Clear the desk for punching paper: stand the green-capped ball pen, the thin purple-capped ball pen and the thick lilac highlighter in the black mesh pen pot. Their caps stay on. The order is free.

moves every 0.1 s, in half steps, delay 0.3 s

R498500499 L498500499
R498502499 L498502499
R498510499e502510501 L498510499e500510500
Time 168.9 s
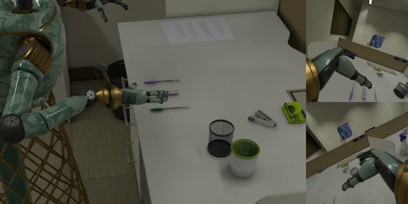C537 R495713546542535583589502454081t513490603i518589604m503590605e412700487 L464716671569537438429520432081t513510603i518411604m503411605e423655679

R496520499e502522501 L498522499e500522500
R496530499e502530499 L498530499e501532498
R498540499e502538499 L498538499e501538498
R498546499e502544501 L498546499e501548502
R498550499e502546501 L498552499e500552508
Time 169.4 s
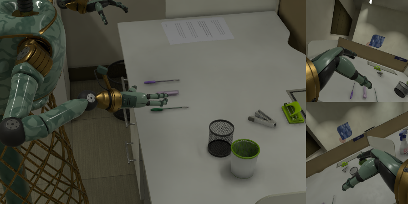C537 R495717546542535583589502454081t513490603i518589604m503590605e412704487 L464721671569537438429520432081t513510603i518411604m503411605e423659679

R498546499e502542501 L498546501e499546504
R498540499e502540499 L496540501e500542500
R498540499e502540499 L496540499e502540499
R498542499e502540501 L499542498e502542501
R498540499e502538501 L499540498e500540500
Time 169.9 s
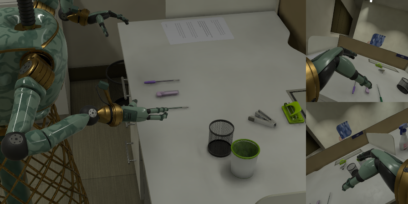C537 R495730546542535583589502454081t513490603i518589604m503590605e412716487 L463733671569537438429520432081t513510603i518411604m503411605e423672680

R499536498e502536499 L498536499e501536498
R496538499e502538499 L498538499e501538498
R496542499e502542501 L498542499e500542500
R498540499e502540501 L498540499e501540498
R498540499e502540499 L498540499e501540498
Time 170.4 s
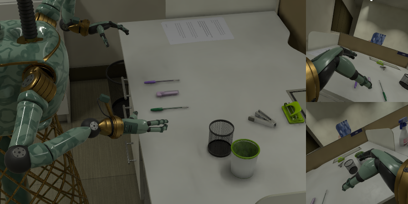C537 R495741546542535583589502454081t513490603i518589604m503590605e412727487 L464744671569537438429520432081t513510603i518411604m503411605e423683680

R498540499e502540499 L498540499e501542498
R498542499e502542501 L498542499e502544501
R498542499e502540501 L498540499e502542501
R498538499e502538501 L498538499e500538500
R498536499e502536499 L498538499e500538500
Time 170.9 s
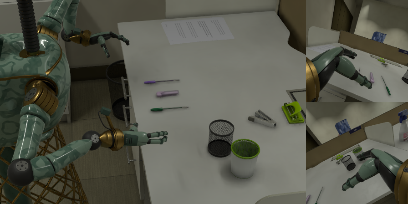C537 R495753546542535583589502454081t513490603i518589604m503590605e412738487 L464756671569537438429520432081t513510603i518411604m503411605e423695680

R498538499e502538499 L498538499e500538500
R498538499e502538499 L498538499e501538498
R499534498e502538499 L498536499e501536496
R498528499e502536499 L498528499e502530492
R498520499e502524499 L498518499e502520492
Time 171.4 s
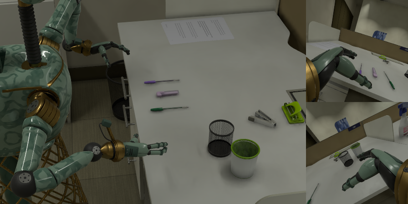C537 R495763546542535583589502454081t513490603i518589604m503590605e412749487 L464767671569537438429520432081t513510603i518411604m503411605e423705680

L498508499
hold
hold
hold
hold
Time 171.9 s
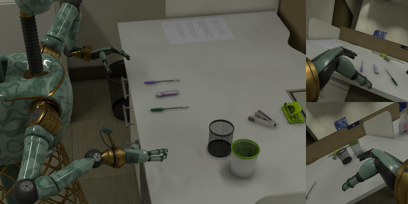C537 R495768546542535583589502454081t513490603i518589604m503590605e412754487 L464771671569537438429520432081t513510603i518411604m503411605e423710679

Lm500503500
Li498500500m500520498
Li496500500m500543483
Li496500500m501546463
Li497500500m502529463
Lm501511477
hold
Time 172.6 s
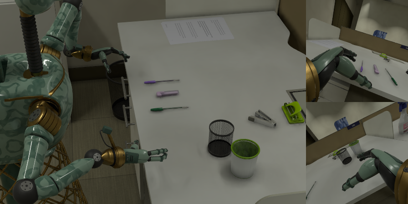C537 R495768546542535583589502454081t513490603i518589604m503590605e412754487 L463771671569537438429520432070t513510603i515411604m503444596e423710679

Lm500501495
Lt500498501i500502501
L504500501507506498500t500492501i500509500
L515500500518514496500t500489496i500511496
L525500499527522493500t500488494i500513490
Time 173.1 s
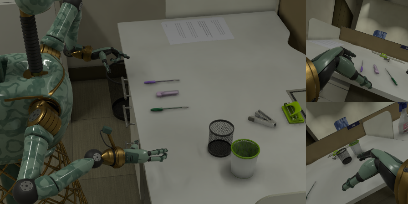C537 R495768546542535583589502454081t513490603i518589604m503590605e412754487 L464771671569537438429520432061t513510603i513411604m505463564e423710679

L534498499536528491500i500511487
L537498500540532490500t501497494i500510491
L538496498542534489500t496504492i501510496
L538496498542534489500i501509499
R496500499 L538494498542534489500t499501488i501505500
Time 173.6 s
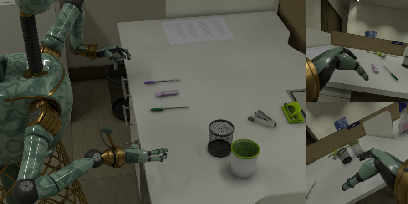C537 R495768546542535583589502454081t513490603i518589604m503590605e412754487 L470771671560548436420537453031t517490604i513431594m505463562e427710677

L538494496542534489500t500492492i500504500
L538496496542532489500t501489495
L536496495542532489500t501490498i500502500
L536498497542534489500t500496499
L534498497542534489500
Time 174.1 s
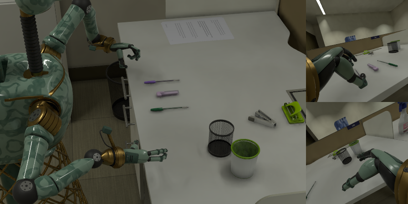C537 R495768546542535583589502454081t513490603i518589604m503590605e412754487 L481771670545568442417556501024t513489592i514441592m505463562e434710672

R498500499 L532500496542532489500t500499500
L533502494542532489500i500501500
L530504496542534489500t500496499i501505498m500500499
L526506495542534489500t500499500i500501500m501500500
L524508494540534488500t500498500i500499500
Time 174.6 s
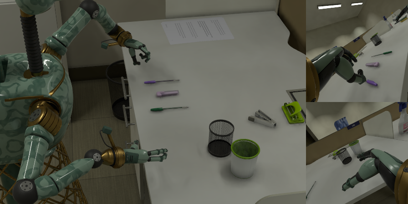C537 R495768546542535583589502454081t513490603i518589604m503590605e412754487 L490771670537583459432554549017t514482591i514442592m505463562e441712667

L522510496540534488500m500500501
L519514497542532489500
L518516496540530490500
L514516495536528491500
L509516498531524492500
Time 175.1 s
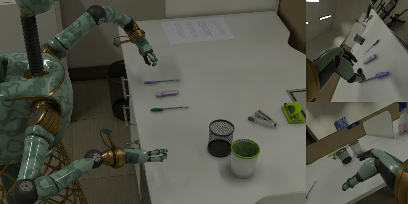C537 R495768546542535583589502454081t513490603i518589604m503590605e412754487 L498773669537591482460533585013t514479591i514442591m505463562e447714661

L504514499525520492500
L502512499520516495500
L501510498515512498500
L498506499507506498500
hold
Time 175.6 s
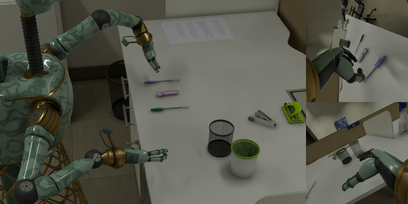C537 R495768546542535583589502454081t513490603i518589604m503590605e412754487 L502778669543590500483507598013t514479591i514442591m505463562e450715656

hold
L498500501500500500500
hold
L498508501
L501530502500498500500
L503548505
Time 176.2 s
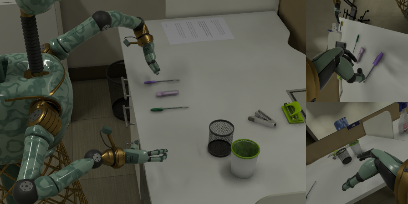C537 R495768546542535583589502454081t513490603i518589604m503590605e412754487 L502779669544590503488503599013t514479591i514442591m505463562e451716655

L503554505500498500500
L501550502
L499538502
L498524501
L496510499
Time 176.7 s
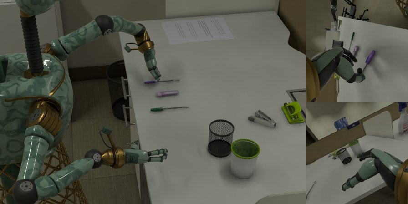C537 R495768546542535583589502454081t513490603i518589604m503590605e412754487 L503789670543590504486503599013t514479591i514442591m505463562e453723658

hold
Lt501501501
hold
Lt501496501i500504501
L498504501
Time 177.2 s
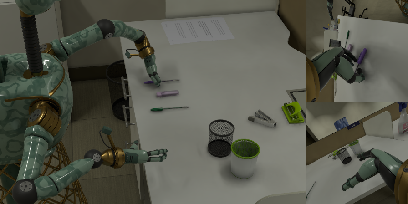C537 R495768546542535583589502454081t513490603i518589604m503590605e412754487 L503793670544590504486503599013t513478590i514443591m505463562e453725658

Li500505500
Lt501497500i500505500
Li501505500
Li501505500
Lt501498500i501505500
hold
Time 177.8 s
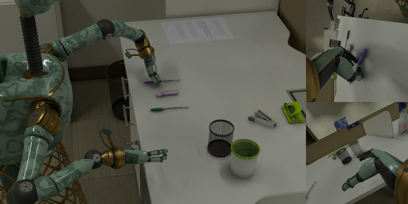C537 R495768545542535583589502454081t513490603i518589604m503590605e412754487 L503793670544590504486503599006t514474590i515448591m505463562e453725658

Lt501498501i500504501
Lt501497500i500504501
Li500504501
Lt501500500i499500500
Lt501498499i501502499m500500499
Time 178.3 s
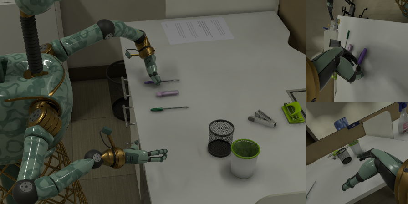C537 R495768545542535583589502454081t513490603i518589604m503590605e412754487 L503793670544590504486503599001t514472590i516454591m505463562e453725658

Lt501496498i501504498m500500497
Lt501495498i501505498
Lt501494498i501505498m500500497
Lm500500497
hold
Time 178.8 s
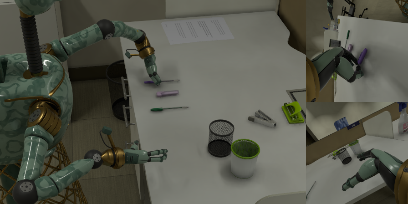C537 R495768546542535583589502454081t513490603i518589604m503590605e412754487 L503793670544590504486503599000t514471590i516455591m505463560e453725658

hold
L498490499m500500497
L500472494
L502450476500502500500t501495498i500505498
L504438455500504500500t501497499i500503499m500499498
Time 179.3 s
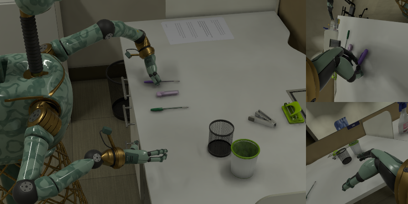C537 R495768546542535583589502454081t513490603i518589604m503590605e412754487 L503793670543590504486503599000t514470590i517455591m505463557e453725658

L510442434500506500500t501498499m500499500
L516452417500508500500i500503499m500500501
L519464406500508500500
L518476401498508499500
L518488401498510499500t500496498i500503498
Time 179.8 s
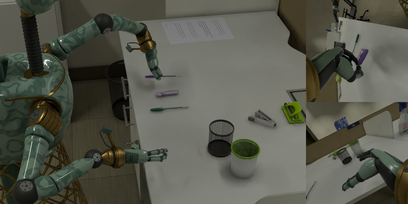C537 R495768546542535583589502454081t513490603i518589604m503590605e411754487 L505779658543590503489502599000t515470591i517455592m505462554e452713646

L518496403498510499500i500504498e502500453
L518506403498510499500t501495497i501504497m500499499e502504463
L518514403498510499500t501494497i501505497m500499498e504510476
L517524407498510499500i501506497e508516488
L517532415499508498500e512524495
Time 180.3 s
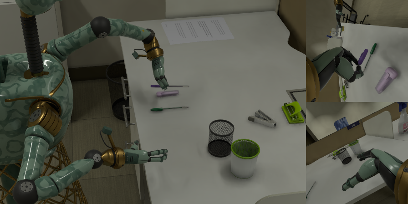C537 R495768546542535583589502454081t513490603i518589604m503590605e412754487 L511775631543590499498502600000t514471590i516455592m505463555e452710631

L513540429499506498500e516532500
L509544444498504499500e518536503
L506544464498504499500e518538501
L503542480e517538498
L501536490t501495498i501505497e511532499
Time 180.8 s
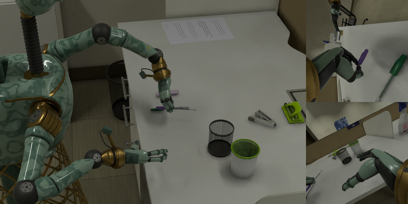C537 R495768546542535583589502454081t513490603i518589604m503590605e412755487 L515784607543590496505502600000t514471590i516455592m505462553e455716629

L497526497t501497499i501503498
L498512501i501502498m500501501
Lm500501502
Li500503499
Lt500496498i500504498
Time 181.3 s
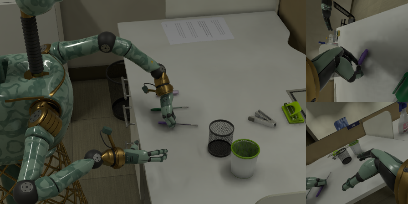C537 R495768546542535583589502454081t513490603i518589604m503590605e412755487 L516793602543590495507503600000t514471591i516455591m505462553e457722629

Lt500497499i500503499
Lt500499500i500501500
Lt500501500i500499500
Lt500502500i500498500
Lt500504500i500496500
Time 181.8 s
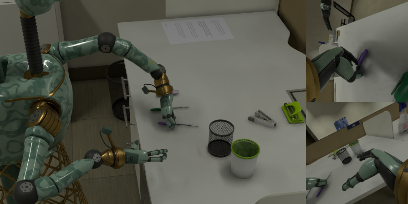C537 R495768546542535583589502454081t513490603i518589604m503590605e412755487 L516793602543590495507503600000t514471590i516455591m505463555e457722629

Lt500505500i500495500
Lt500510500i499487500m500501502
Lt500510501i498486501m500500505
Lt500509501i498488501m500500505
Li498493500m500500505
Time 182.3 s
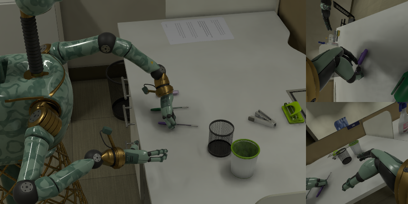C537 R495768546542535583589502454081t513490603i518589604m503590605e412755487 L516793602543590495507503600005t514475590i516451591m505463555e457722629

Lt500501500i499500500
L498502501t501496500i501506499m500500501
Lt501493499i501509498m500500497
Lt501493499i501507498m500500497
Lm500500497
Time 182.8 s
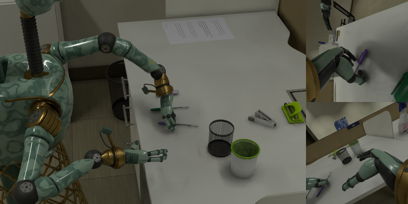C537 R495768546542535583589502454081t513490603i518589604m503590605e412755487 L516793602543590495506503600020t513483590i514438591m505464562e457722629

Lt500497500i500502500m500500497
Lt500497500i500502500
Lt500504501i499496502m500500505
Lt500505502m500500505
Lt500506502
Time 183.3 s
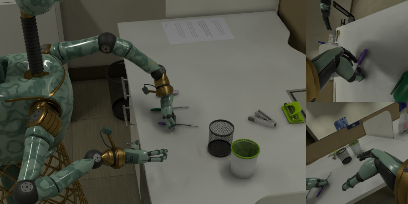C537 R495768546542535583589502454081t513490603i518589604m503590605e412755487 L517793602543590495507503600008t514475589i515447589m505464557e457722629

Lt501505502i500498501
Rm500499500 Lm500500501
Ri498500500m500487500
Ri497500500m500460488 L497502503
Ri496500500m501454471
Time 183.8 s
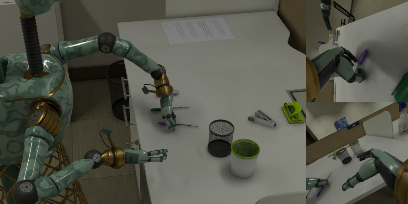C537 R495768545542535583589502454081t513490603i518589604m503589605e412755487 L516793602543590495506503600014t514480590i514442591m505464562e457722629

Ri497500500m502465461
Rm502485469 Lt502502501
Ri499500500 Lt502501501
hold
hold
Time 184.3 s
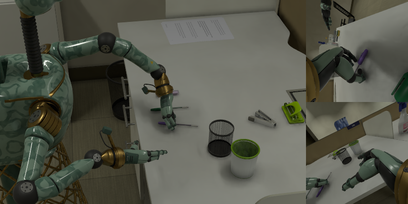C537 R495768546542535583589502454061t513490603i513589604m505538568e412755487 L516793602543590495507503600014t514480591i514442592m505464563e457722629

R500498523491494494500t500508501i500492501 L494472507
R502498546485486488500t500511501i500489501 L490442514500498500500
R502498554483484487500t500514501i500488501 L488436522500496500500t500499500
R501498556481484487500t500512500i500487500 L484446527500494500500t499499499
R502498552479484486500t500510500i500494500 L483454531500494500500
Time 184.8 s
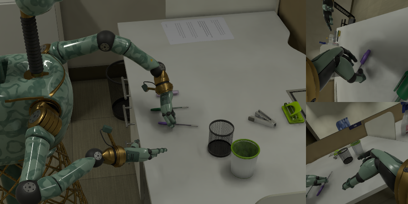C537 R496768550540538583591496459050t513496604i513581605m505537563e416754487 L516787604543590495506502600015t515481591i514442592m505464563e455717629

R504498538480488488500t500505500i500495500e596354522 L483464531500494500500t499499499
R501496534486490490500t500504500i500497500e588360542 L485474531500492500500
R496496545491486489500t501512499i501487499m500500498e569422544 L485480531500492500500
R499496541490486491500t500502500i500496500m500499500 L484480529500494500500
R500496546486486490500i500502500 L482476537500492500500
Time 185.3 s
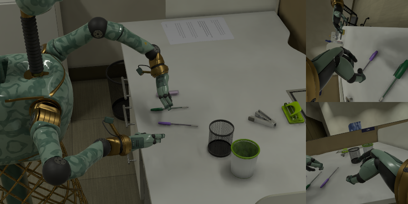C537 R497768563534549580594479473032t513509605i513570605m505537563e438729491 L513775612544590498499502600014t514479590i514442592m505464563e450707631

R502496563478482484500t499495500i499505500m500500501 L474472557500488500500
R503496580473476478500 L468472572500486500500
R504496586473474478500 L466476580500486500500e474476536
R505496582472476480500 L466480580500486500500e475482539
R505496580471476478500 L466482580500486500500
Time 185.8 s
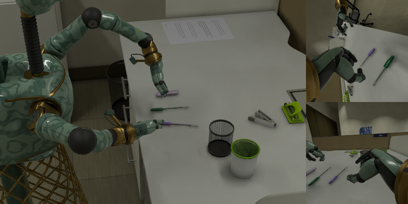C537 R498767578528558576593464494028t513511604i513567605m505537563e454718505 L507768625544590502490503599013t514479590i514442592m505464563e444700636

R504496578473474478500 L466484580501488502500
R504496576473476478500 L466488580501490502500
R505498574471476478500 L466492580502490501500
R503498571471476478500 L467494582500490500500
R505498568473476478500 L467494582500492500500
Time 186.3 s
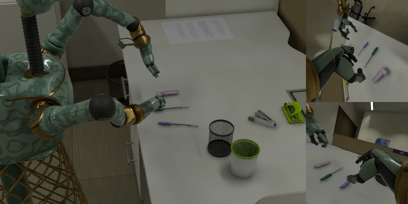C537 R500767600524572565582449527029t512510604i513568605m505537563e463710528 L499764647543590507478503598013t514479590i514442592m505464563e437695646

R505498566473476478500 L468494580502494501500
R504500563471476478500 L468496578502494501500e490514545
R505500559471476478500 L468498578502494501500e489520547
R506502555473476478500 L468498578e494524544
R504504553473476478500 L469498575502498501500e497528543
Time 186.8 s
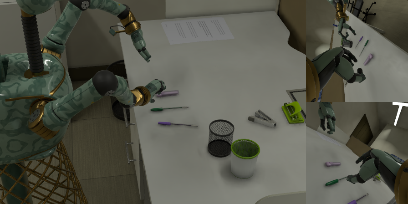C537 R502768619526583549561447559029t512510604i513568605m505537563e462706548 L491762671543590510471503596013t514479590i514442592m505464563e432697658

R501504550473476478500 L474500565
R502506546473476478500 L477500554
R501508542473476478500 L484500537
R500508539473476478500 L492498514
R499510535472476480500
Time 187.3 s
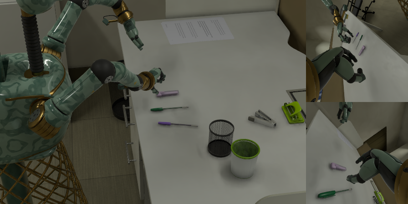C537 R504770634534589532534457584029t512510604i513568605m505537563e459708563 L484762691542590511469503595013t514479590i514442592m505464563e430703668

R498512531472474480500
R499512527473474478500 L497500495500498500500
R498514524475476479500
R495516519476478481500
R495512509481484485500
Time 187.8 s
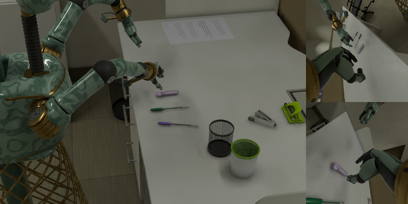C537 R505773644545587517506478597029t512510604i513568605m505537563e460716571 L483762693542590511469502595013t514479590i514442592m505464563e430704670

hold
R495500497
hold
hold
hold
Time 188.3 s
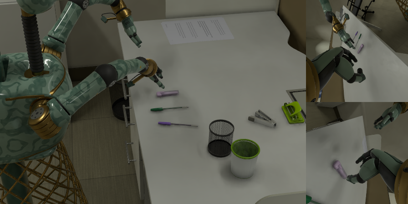C537 R505775647553584511493492599029t512510604i513568605m505537563e460720574 L483762693542590511469503595013t514479590i514442592m505464563e430703669

hold
hold
R493498494 L497498495
hold
R495498495 L497498495
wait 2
R499524498497496497500
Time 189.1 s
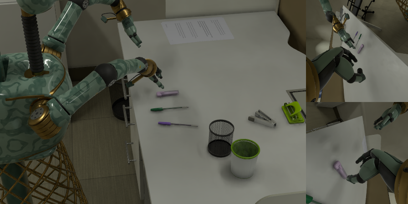C537 R505775647553584511493492599029t512510604i513568605m505537563e460719574 L483762693542590511469503595013t514479590i514442592m505464563e430703669

R500548500493492494500
R499556502492490492500e513558512
R498554501490490491500e512560509
R497542497493494494500e509548506
R495530495e505534505
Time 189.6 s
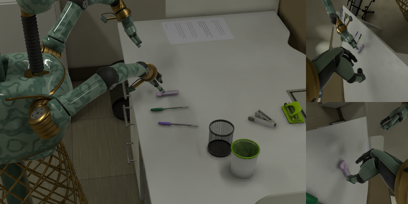C537 R505784647555583510487496599029t512510604i513568605m505537563e461726575 L483762693542590511469503595013t514479590i514442592m505464563e430703669

R495514495e504524501
R493504496500500500500
Rt501500500
Ri501501501
Rt502505500i501496500
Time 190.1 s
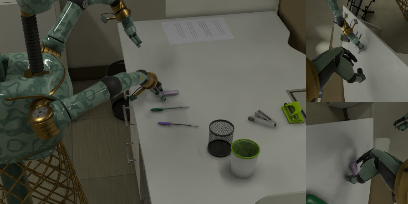C537 R506790648557582509485500599029t511510604i512568605m505537563e463733576 L483762693542590511469503595013t514479590i514442592m505464563e430703669

Ri501495500
Rt501505500
Rt501505500i500495500
hold
Rt501504500i500495500
Rt502504500i501495500
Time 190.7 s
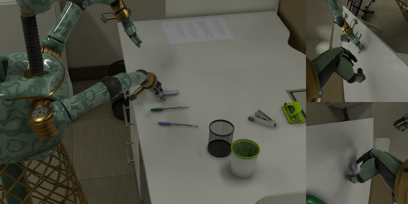C537 R506790648557582509485500599025t512514604i512565605m505537563e463733576 L483762693542590511469503595013t514479590i514442592m505464563e430704669

Ri501495500
Rt502504500i501495500
Rt501504500i501495500
Rt501504500i501494500
Rt501504500i501494500
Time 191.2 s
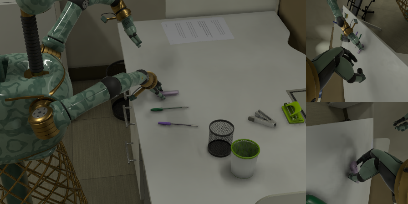C537 R506790648557582509485500599018t511518604i512561605m506537563e463733576 L483762693542590511469503595013t514479590i514442592m505464563e430704669

Rt501504500i501493500
Rt501504500i501493499
Rt501504500i501492499
Rt501502500i501494499
Rt502507498i502489497m500500498
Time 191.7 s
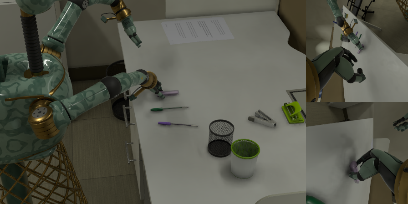C537 R505790648557582509485500599012t512522604i512557606m506537563e463733576 L483762693542590511469503595013t514479590i514442592m505464563e430704669

Rt502513496i503484495m500500497
Rt502515495i503483494
Rm500500497
hold
Rm500500497
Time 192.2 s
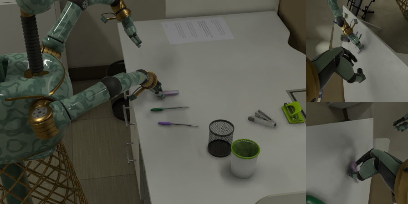C537 R506790648557582509485500599010t512523604i513555605m506537560e463733576 L483762693542590511469503595013t514479590i514442592m505464563e430704669

hold
R496500493
R498488493501504502500t502514496m500500497
R498468491505508505500
R502442484512516509500t501510498i502489497
R509424475517524513500t501506499i501492499m500501498
R518418463522532518500
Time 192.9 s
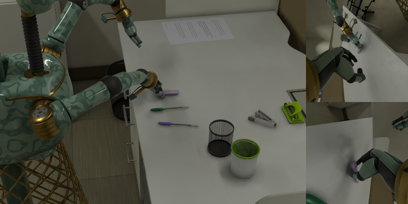C537 R506787647555583509488498599010t513523604i513554605m506537555e463730575 L483762693542590511469503595013t514479590i514442592m505464563e430703669

R526418451527538522500t501508498i501492498
R535424441529540522500t500510498i501490497
R541432434529542524500t501512497i502489496
R542442429529542524500t501513497i502488496
R545450425529540522500t501512497i501489497
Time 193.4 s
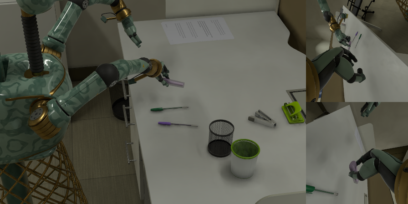C537 R512766637544589513520476595011t513522604i513554606m506538553e461713565 L483762693542590511469503595013t514479590i514442592m505464563e430703669

R548456422529540522500t501510498i501491498
R548460422529540524500t501508498i501492498
R549466420529542524500i501492498
R549470420527542522500t501509498i501491497
R546476421527542522500t500508498i501491498
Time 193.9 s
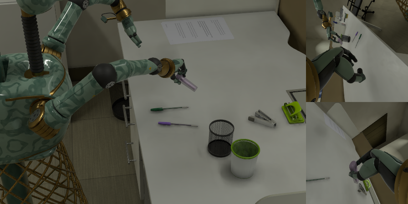C537 R525752617530592525561462570011t513523604i513555606m506538553e462706551 L483762693542590511469503595013t514479590i514442592m505464563e430703669

R546480421529540522500t500507498i501492498
R546484423529540522500t500509498i501491498
R545490425527542524500t500507498i501492498m500500501
R542492429527542524500t501509498i502491498
R540496430527540522500t501510498i502489497
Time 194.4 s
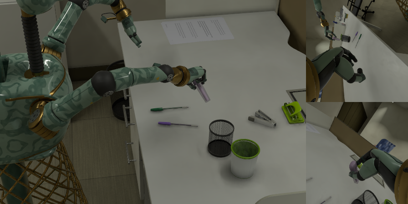C537 R538746596522589540589465529011t513522604i512555606m506538553e462706541 L483762693542590511469503595013t514479590i514442592m505464563e430704670

R536500437526538519500t501512497i502488496m500500499
R532502444524536519500t501510498i501489497
R525504453522532518500t501512497i501488497
R519506460519528515500t501508498i501493498
R515506467515524512500m500500501
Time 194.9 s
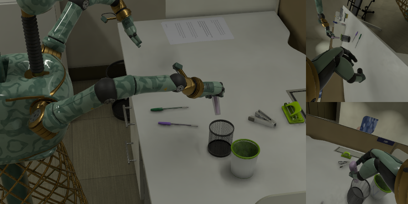C537 R549745579521581555598483487011t512522604i513554606m506538553e465710539 L483762693542590511469503595013t514479590i514442592m505464563e430704670

R511506474514520510500
R507506481511514507500t501507498
R504504486507510506500
R498504491503506503500
hold
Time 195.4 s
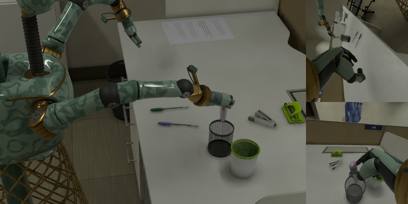C537 R555746571524575562594498466011t513522604i513555606m506538553e467714539 L483762693542590511469503595013t514479590i514442592m505464563e430704670

hold
hold
R495520503502500499500
R494544509505500497500
R495558505505500497500
R496560499
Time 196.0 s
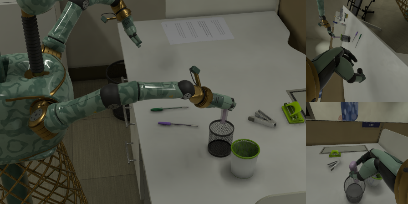C537 R555747571525574562593500463011t513522604i513555606m506538553e467714539 L483762693542590511469503595013t514479590i514442592m505464563e430704670

R495560497
R494556498
R494544498
R495532497
R495516497
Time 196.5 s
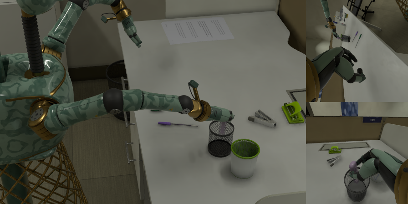C537 R555763572526572564593499463011t513522604i513555606m506538553e469719538 L483762693542590511469503595013t514479590i514442592m505464563e430704670

R497504497
hold
hold
hold
hold
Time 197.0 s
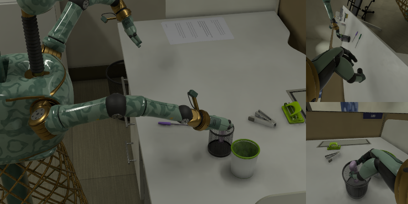C537 R555768572526572564593499463011t513522604i513555606m506538553e470721537 L483762693542590511469503595013t514479590i514442592m505464563e430704670

Rt500504499i500496499
Rt501500500i500499500
Rt500499500i500502500
Rt500497500i500503500
Rt500496500i500504500
Rt500497500
Rt500499500i500503500m500499502
Rm500499504
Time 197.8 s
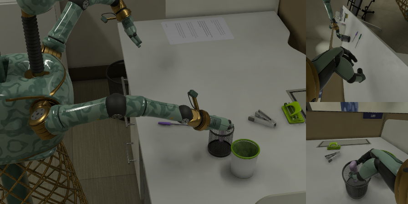C537 R555768572526572564593499463015t513520604i513557606m506538553e470721537 L483762693542590511469503595013t514479590i514442592m505464563e430704670

Rm500500505
Rm499500505
Rm499500505
Rm500500502
Rm500500502
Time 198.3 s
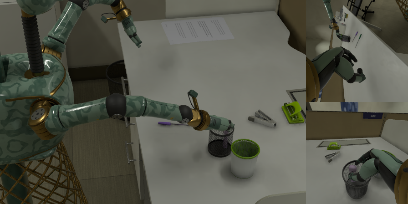C537 R555768572526572564593499463018t513518604i513561606m506537558e470721537 L483762693542590511469503595013t514479590i514442592m505464563e430704670

R493486494
R491464489
R490450483
R489446478
R487452478
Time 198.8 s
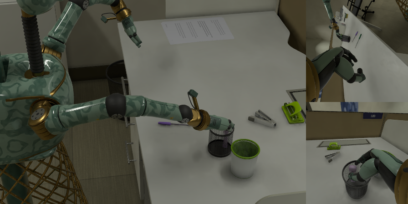C537 R555766571526572564593499463018t513518604i513561606m505537562e469719537 L483762693542590511469503595013t514479590i514442592m505464563e430704670

R489462480
R492476485
hold
hold
hold
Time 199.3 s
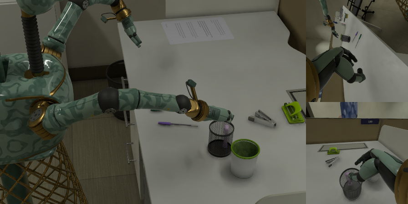C537 R553754566526572564593499463018t513518604i513561606m505537562e466713533 L483762693542590511469503595013t514479590i514442592m505464563e430704670

hold
hold
R496500499
hold
R496500499
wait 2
Rt500499501i500501500
Rt500493502i500508501
Rt500484502i500517501
Rt500477499i500521499
Rt500479497i500519497
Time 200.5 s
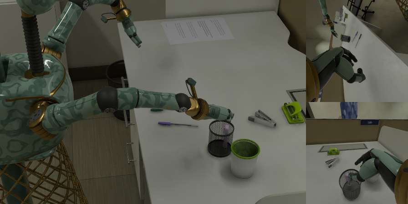C537 R552753566526572564593499463019t513517605i513562606m505537562e466712533 L483762693542590511469503595013t514479590i514442592m505464563e430704670

hold
hold
hold
hold
R488502507495492497500t500508500i500493501
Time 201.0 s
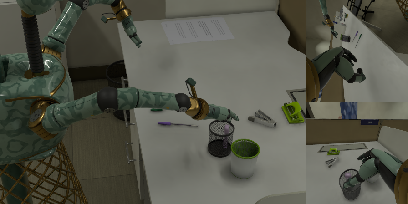C537 R552753566526572564593499463058t512491604i512588604m505537562e466712533 L483762693542590511469503595013t514479590i514442592m505464563e430704670

R477504517488482491500t500513496i500489496
R465506528479472486500t500515489i500487491
R459508537474464483500t500512488i500488487
R456512540472460482500t501511491i501490491
R454514541470460481500t501511495i501490495
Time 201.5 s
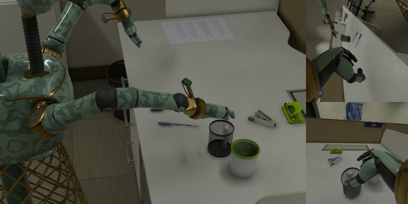C537 R549754570523577560597491476041t513503600i513576601m505537562e464711532 L483762693542590511469503595013t514479590i514442592m505464563e430704670

R453516543470460480500t501509498i501490499
R453516543470458480500i501495499
R454518541470458481500t500502500i500495500
R454520539470460481500i500497500
R456522540470460481500
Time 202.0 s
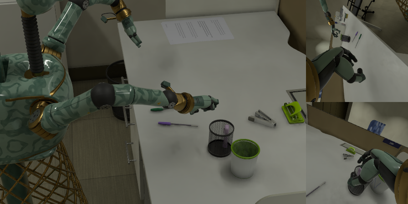C537 R537759582518588543594472519018t514518591i514560592m505537562e462708532 L483762693542590511469503595013t514479590i514442592m505464563e430704670

R456524540470458481500t500502500
R457526538470458481500t500502499i500497499
R460526535470460480500t501502500i500500499
R462528533470460480500i500501500
R463530531470460481500
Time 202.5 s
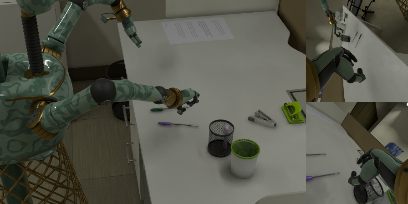C537 R526765593522595523573469561015t514520591i514557592m505537562e462707536 L483762693542590511469503595013t514479590i514442592m505464563e430704670

R465532528470460481500
R468530525472460482500
R474528520474462483500
R479528515475466485500
R483524510479472486500
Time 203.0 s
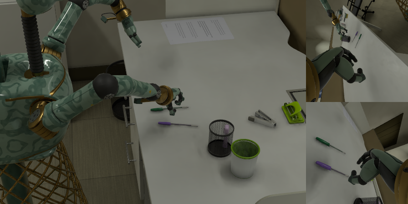C537 R517773601534594506538481590014t515521591i514558591m505537562e463708542 L483762693542590511469503595013t514479590i514442592m505464563e430704670

R486518507484478490500e514522502
R488514505488482492500
R491510502491488494500
R494506498495494497500
hold
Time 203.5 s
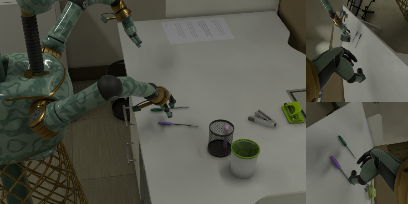C537 R514779604544590498512496599014t515521591i514558591m505537562e466711544 L483762693542590511469503595013t514479590i514442592m505464563e430703669

hold
R503522497
R510544494
R512550495500502500500
R508548494
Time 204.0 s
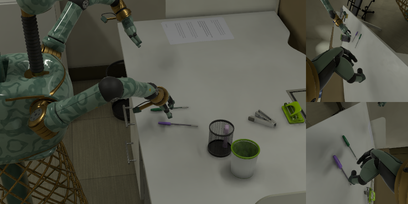C537 R515782604545589497510498600014t515521591i514558591m505537562e467713545 L483762693542590511469503595013t514479590i514442592m505464563e430703670

R501538496
R499526498
R496514499
R495506497
hold
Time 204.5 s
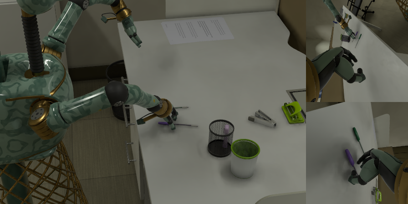C537 R517793604545589497511498599014t514521591i514558591m505537562e469719549 L483762693542590511469503595013t514479590i514442592m505464563e430703669

Ri500499500
Rt501503500i501496500
Rt501504500i501495500
hold
Ri500496501
Rt500502501i500496501
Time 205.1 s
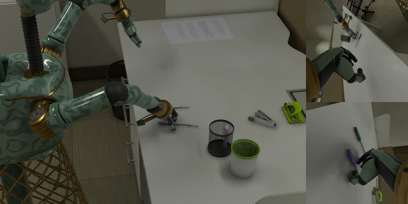C537 R517793603545589497511498599011t514523590i515556591m505537562e469719549 L483762693542590511469503595013t514479590i514442592m505464563e430704670

Ri500496501
Rt500502500i500495500
Rt501503500i501495500
Ri501495500
hold
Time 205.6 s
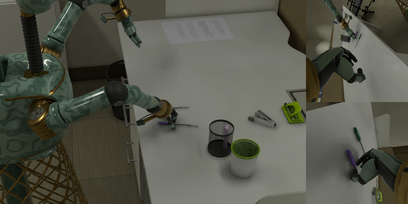C537 R517793604545589497511498599005t514526590i515551591m505537562e469719549 L483762693542590511469503595013t514479590i514442592m505464563e430704669

Rt500503501i500496501
Ri500496501
Rt501499500i500501500
Rt501501499i500499499
Rt502503498i501497498m500500497
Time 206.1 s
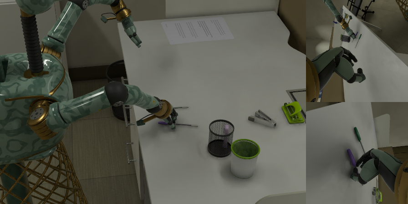C537 R517793604545589497511498599000t514529591i516546591m505537562e469719549 L483762693542590511469503595013t514479590i514442592m505464563e430704669

Rt501504498i501495498
hold
Rt501505498m500500497
hold
hold
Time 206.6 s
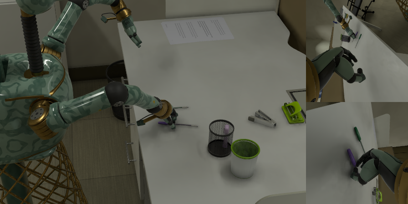C537 R517793604545589497511498599000t514530589i516545590m505537559e469719549 L483762693542590511469503595013t514479590i514442592m505464563e430704669

R497488495504504501500m500500497
R499468496507508504500
R502442494514512510500
R508420488521518516500t500502499i500497499m500501498
R516408479529526522500t500501500i500498500m500501500
R525406476534530526500t500502499i500497499
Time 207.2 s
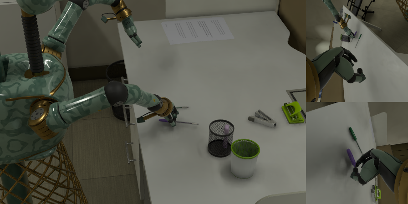C537 R518786603541591500516493598000t515530590i516545591m505537555e469717544 L483762693542590511469503595013t514479590i514442592m505464563e430703669

R532412473536532526500t501503499m500500501
R535420470538532527500t501504499i501496498m500500499
R538430467538532527500t501505498
R540440465536532528500i501495497
R540446465536532528500
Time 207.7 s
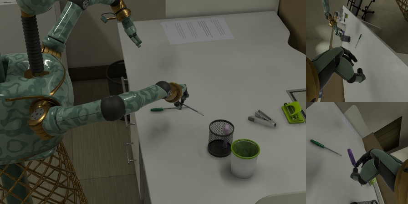C537 R525762597522595521547471584000t515529590i516545591m505538554e468719529 L483762693542590511469503595013t514479590i514442592m505464563e430704670

R540452465536534526500t501506498i501494497
R540460465536534526500t500505498i501495497m500500499
R539466465536532526500t500503499i500496498
R537472464536532526500t500504499i500496498m500500501
R537478464536534526500t500503499m500500501
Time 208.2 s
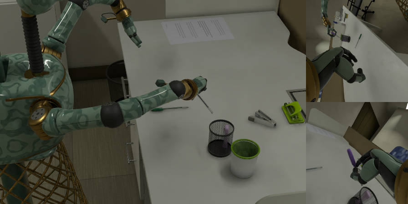C537 R537747589508587549577464552000t515530590i516545591m505538553e468721527 L483762693542590511469503595013t514479590i514442592m505464563e430704670

R536484468536534526500i500497499m500500502
R533490470536532526500i501496498
R529496470533530523500i501497498
R524500473531528523500m500499501
R518502478528526520500m500499501
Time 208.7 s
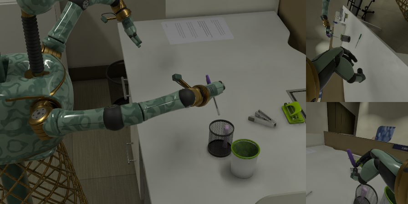C537 R547741581507567574596475514000t514530591i516545592m505538554e470725528 L483762693542590511469503595013t514479590i514442592m505464563e430704670

R515506481524524517500
R510508484521520516500
R508506488517516513500
R503504490512512509500
R500504494509508506500
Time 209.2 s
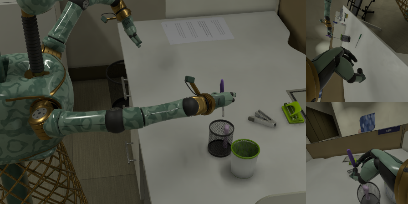C537 R554741576515548586599493487000t514530591i516545592m505537555e470727528 L483762693542590511469503595013t514479590i514442592m505464563e430704670

R497502495505504503500
hold
R494500498
hold
hold
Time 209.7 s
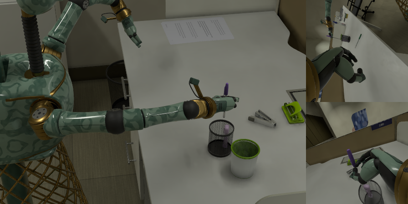C537 R556742575518542589598500480000t514530591i516545592m505537555e470727528 L483762693542590511469503595013t514479590i514442592m505464563e430704670

hold
R492500498
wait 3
R484508504488500499500
R477518508478500498500
R480528513472498497500
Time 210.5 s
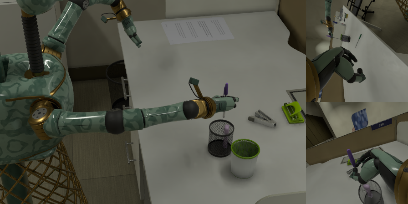C537 R555742575518543589598500480000t514530591i516545592m505537555e470727528 L483762693542590511469503595013t514479590i514442592m505464563e430704670

R486538515472498497500
R491552510480498499500
R493560502489500501500
R495562495496500501500
R494556492
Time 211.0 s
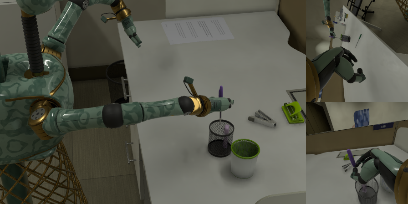C537 R552752578518561577598494482000t514530591i516545592m505537555e469723529 L483762693542590511469503595013t514479590i514442592m505464563e430704670

R493546494
R495534497
R497518497
hold
hold
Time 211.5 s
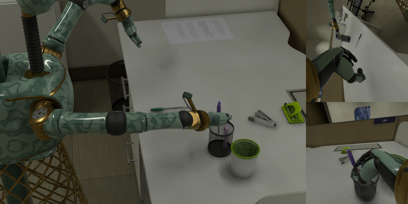C537 R552766577518562576598494482000t514530591i516545592m505537555e471729527 L483762692542590511469503595013t514479590i514442592m505464563e430704670

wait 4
R496498499
hold
hold
Rt501502499
Rt500501500i500499500
Rt500499500i500501500
Rt500498500i500502500
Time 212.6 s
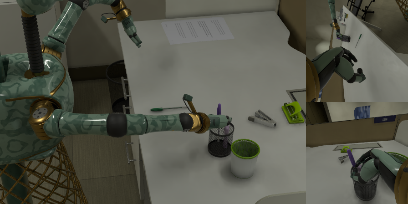C537 R552767577518562576598494482000t514530591i516545592m505537555e471730527 L483762693542590511469503595013t514479590i514442592m505464563e430704670

Rt500496500i500504500
Rt500495500i500505500
Rt500495500i499509500m500500503
Rt500497500m500500505
Ri499504500m500500505
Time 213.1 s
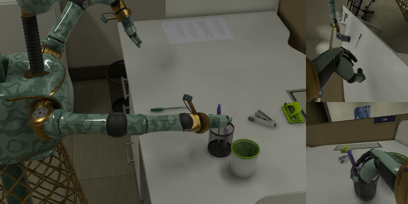C537 R552767577518562576598494482003t514527591i516548592m505537555e471730527 L483762693542590511469503595013t514479590i514442592m505464563e430704670

Ri499501500m500500504
hold
hold
R494490492495492497500t500498500i500502500
R491478487488482491500
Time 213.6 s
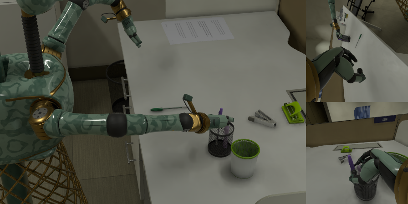C537 R552767577518562576598494482010t514523591i515555592m505536562e471730527 L483762693542590511469503595013t514479590i514442592m505464563e430704670

R481468493481472487500e500512492
R471464507474464483500e502500501
R463464531470460480500e501488513
R453466558471458478500
R445474574471458476500
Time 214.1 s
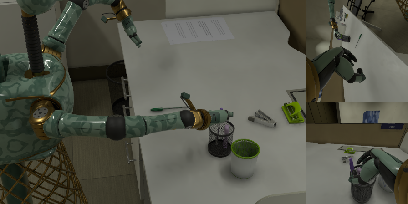C537 R549761576510572569599483503013t514521591i515557592m505537562e470730525 L483762692542590511469503595013t514479590i514442592m505464563e430703670

R441482581471458476500
R442488577471458476500
R442492567474458474500
R443500559474458474500
R444506553474458474500
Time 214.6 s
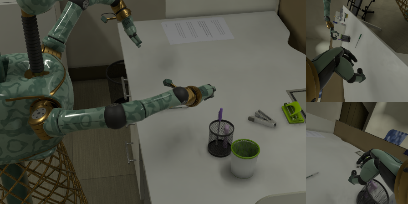C537 R536755595504588548583470547013t514521591i515557592m505537562e470723531 L483762693542590511469503595013t514479590i514442592m505464563e430704670

R445514551474458472500
R447520550475458470500
R448528546475458470500
R449534544475460470500
R452540541475460470500
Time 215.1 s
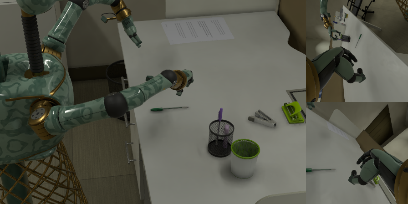C537 R522758611513595527548470582013t514521591i515557592m505537562e470719538 L483762693542590511469503595013t514479590i514442592m505464563e430703670

R453546537477460471500
R458550532478462473500
R464550525480466474500
R471546517483472477500e505522526
R477540510486476482500
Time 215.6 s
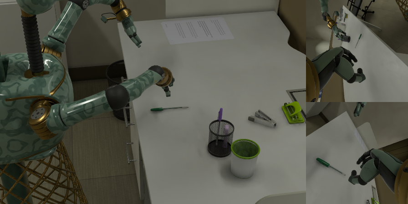C537 R511769622532594513507484599013t514521591i515557592m505537562e470720547 L483762693542590511469503595013t514479590i514442592m505464563e430703669

R482532505489482487500
R487522503494488490500
R492512500497494495500
hold
hold
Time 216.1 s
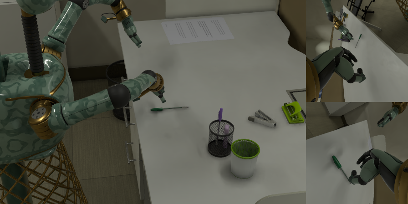C537 R507779626545589509485497599013t514521591i515557592m505537562e470723551 L483762693542590511469503595013t514479590i514442592m505464563e430703669

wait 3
R499500498
hold
R497500497
hold
hold
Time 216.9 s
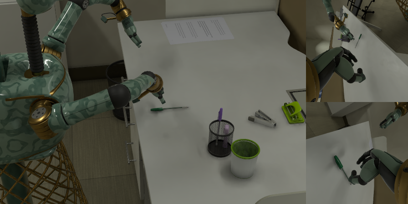C537 R507780626545589509484498599013t514521591i515557592m505537562e471723552 L483762693542590511469503595013t514479590i514442592m505464563e430703669

R505522497
R513542497501502498500
R513550499
R508548500500502500500
R502538499500502500500
R499526498
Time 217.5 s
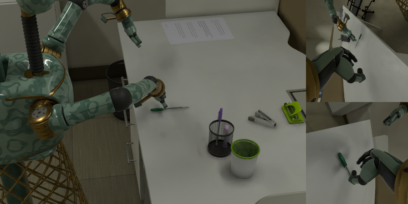C537 R509787626546588509485498599013t514521591i515557592m505537562e472729553 L483762693542590511469503595013t514479590i514442592m505464563e430703669

R497512495
R495506495
Ri499500500
hold
Rt501504500i500496500
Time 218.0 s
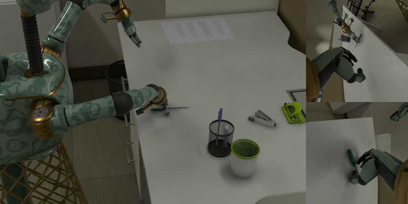C537 R510793626546588509486498599013t514521590i514558591m505537562e472732555 L483762693542590511469503595013t514479590i514442592m505464563e430703669

hold
Rt501504500i500495500
R497504497i501496501
Rt501502501i501496501
Ri501496501
Rt500502500i500495500
Rt500502500i500495500
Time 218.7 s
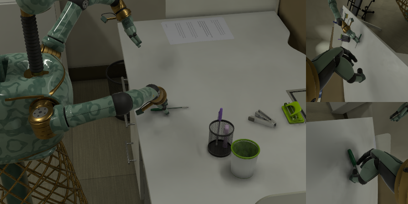C537 R510793626546588509486498599007t514526590i515553591m505537562e472733555 L483762693542590511469503595013t514479590i514442592m505464563e430704669

Rt500503500i500495500
hold
Rt501503501i501496501
Rt501499500i500500501
Rt501502499i500498499m500500499
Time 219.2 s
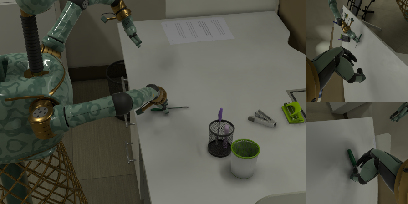C537 R510793626546588509486498599001t514529590i516547591m505537562e472733555 L483762693542590511469503595013t514479590i514442592m505464563e430704669

Rt501504497i500496497m500500497
Rt501505497
Rt501505498i501495498m500500497
Rm500500497
hold
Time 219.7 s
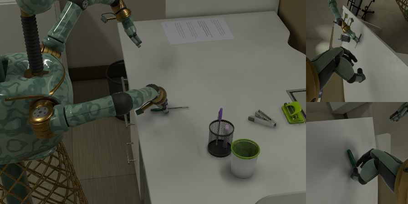C537 R510793626546589509486498599000t514530589i516546590m505537560e472733555 L483762693542590511469503595013t514479590i514442592m505464563e430704669

Rm500500497
R497502497
R497488495501502502500
R498470493507506506500t501505498m500500498
R503444490513514512500i501496498
R509424484518520517500t500503499i500498499m500501498
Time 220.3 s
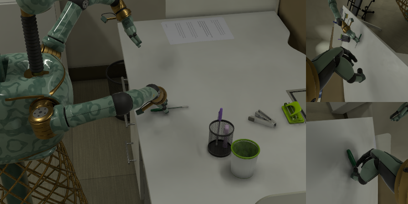C537 R510792626545589509486497599000t514530590i516545591m506537555e472732555 L483762693542590511469503595013t514479590i514442592m505464563e430703669

R517414474525526523500t501502500i500498500m500501500
R526410466530532529500i500498499m500500501
R532416459531534529500t501503499i501497499
R537424454531534529500t501504498i501496498
R540434451531532531500t501505498m500501499
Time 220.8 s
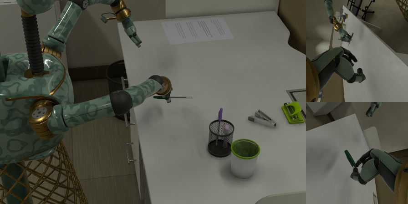C537 R514772621531593519510478597000t515530590i516545591m506537554e472725545 L483762693542590511469503595013t514479590i514442592m505464563e430703669

R543440449531532531500t500504498
R543446447530534529500t500505498
R544452446530534529500t500504498
R544458444531534529500t500503498i500497498
R544464444531534529500t501502499i500498499m500499501
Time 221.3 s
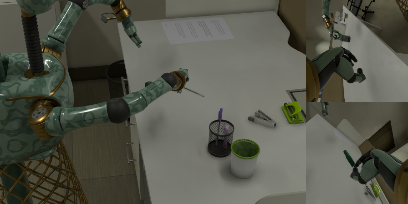C537 R526754609513591539548459578000t514530590i516545591m505538553e471724534 L483762693542590511469503595013t514479590i514442592m505464563e430703670

R544470446531534529500
R541476447531534529500m500499502
R541480447530534529500t500502499
R539484448529534531500
R536488450531534531500
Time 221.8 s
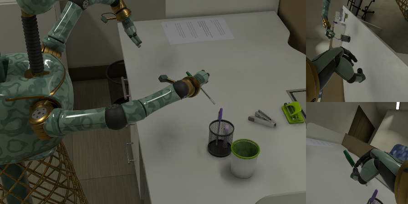C537 R538744594505578563580459544000t515530590i516545592m506537554e470725529 L483762693542590511469503595013t514479590i514442592m505464563e430704670

R533492453531534529500m500500501
R530498456528532526500t500503499i500497498
R525502461525530523500
R521504468523526523500
R516504473521522520500
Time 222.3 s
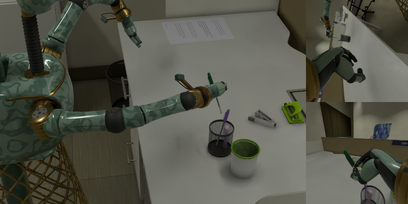C537 R549741582508559581597477507000t514530590i516545592m506537556e470727528 L483762693542590511469503595013t514479590i514442592m505464563e430704670

R512506478516520517500
R507506483513516512500
R504506486510512509500
R501504488508510508500
hold
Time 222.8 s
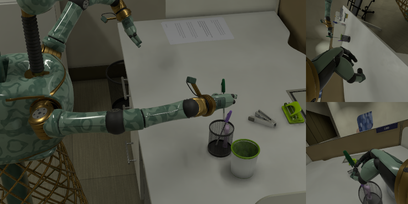C537 R555742576516545588599495484000t514530590i516545591m506537556e470727528 L483762693542590511469503595013t514479590i514442592m505464563e430704670

hold
R494500498
hold
R494504498
R492524498494500500500e504518501
R492548498487500501500
R495560497489500501500
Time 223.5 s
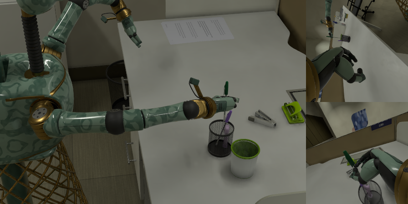C537 R556742574518543589598500480000t514530590i516545591m506537556e470728527 L483762693542590511469503595013t514479590i514442592m505464563e430704670

R493564496
R493564494498500499500
R493560494
R493548494
R495534495
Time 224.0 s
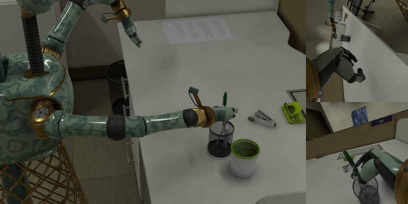C537 R555756574518549586598499480000t514530590i516545591m506537556e471735526 L483762693542590511469503595013t514479590i514442592m505464563e430704670

R495518497
hold
hold
hold
hold
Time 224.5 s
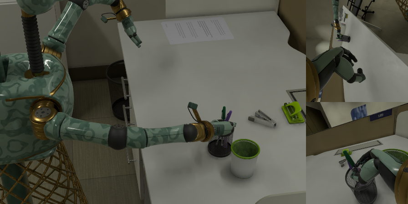C537 R555766573518549585598499480000t514530590i516545591m506537556e471740525 L483762693542590511469503595013t514479590i514442592m505464563e430704670

hold
R492498500
hold
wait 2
Rt500501500i500498499
Rt500501500i500499500
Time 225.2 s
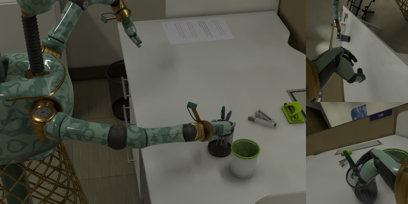C537 R555766573518549585598499480000t514530590i516545591m506537556e471739525 L483762693542590511469503595013t514479590i514442592m505464563e430704670

Rt500498500i500502500
Rt500497500i500503500
Rt500496500i499504500
Rt500493501i499509500m500500502
Rt500496500m500500504
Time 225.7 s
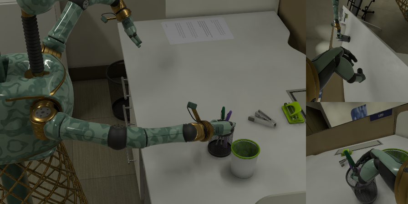C537 R555766573518549585598499480001t514528590i516547592m506537556e471739525 L483762693542590511469503595013t514479590i514442592m505464563e430704670

Rm500500505
hold
Rm500500502
Rm500500501
hold
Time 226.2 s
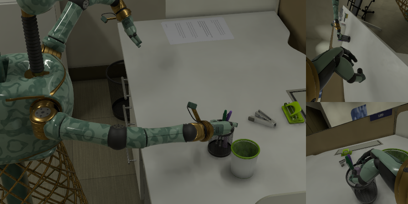C537 R555766573518549585598499480010t514523591i515556592m506537561e471739525 L483762693542590511469503595013t514479590i514442592m505464563e430704670

hold
R491478481t500492500i499508500m500500501
R488456460t499491501i498510500
R483444440t500492501i499508500
R481442426t499496500
R481450426
R483462433
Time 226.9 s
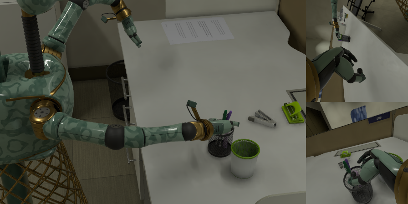C537 R553759566518549585598499480023t514515591i513564592m506537563e469734519 L483762693542590511469503595013t514479590i514442592m505464563e430704670

R486474446
R488482461
R493492481
hold
R496500501
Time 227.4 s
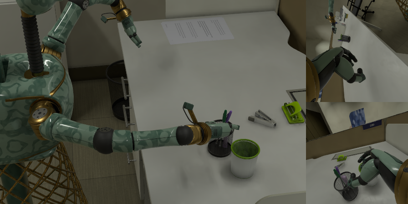C537 R550749549518549585598499480025t513513591i513565592m505537563e464731511 L483762692542590511469503595013t514479590i514442592m505464563e430704670

hold
hold
hold
hold
hold
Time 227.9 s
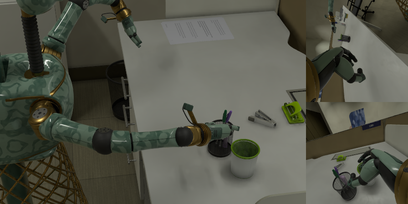C537 R550749549518549585598499480025t513513591i513565592m506537563e464731511 L483762692542590511469503595013t514479590i514442592m505464563e430704670

hold
hold
hold
hold
hold
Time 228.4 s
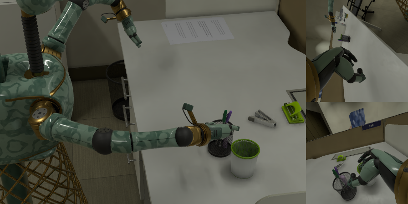C537 R550749549518549585598499480025t513513591i513565592m505537563e464731511 L483762692542590512469503595013t514479590i514442592m505464563e430704670

done
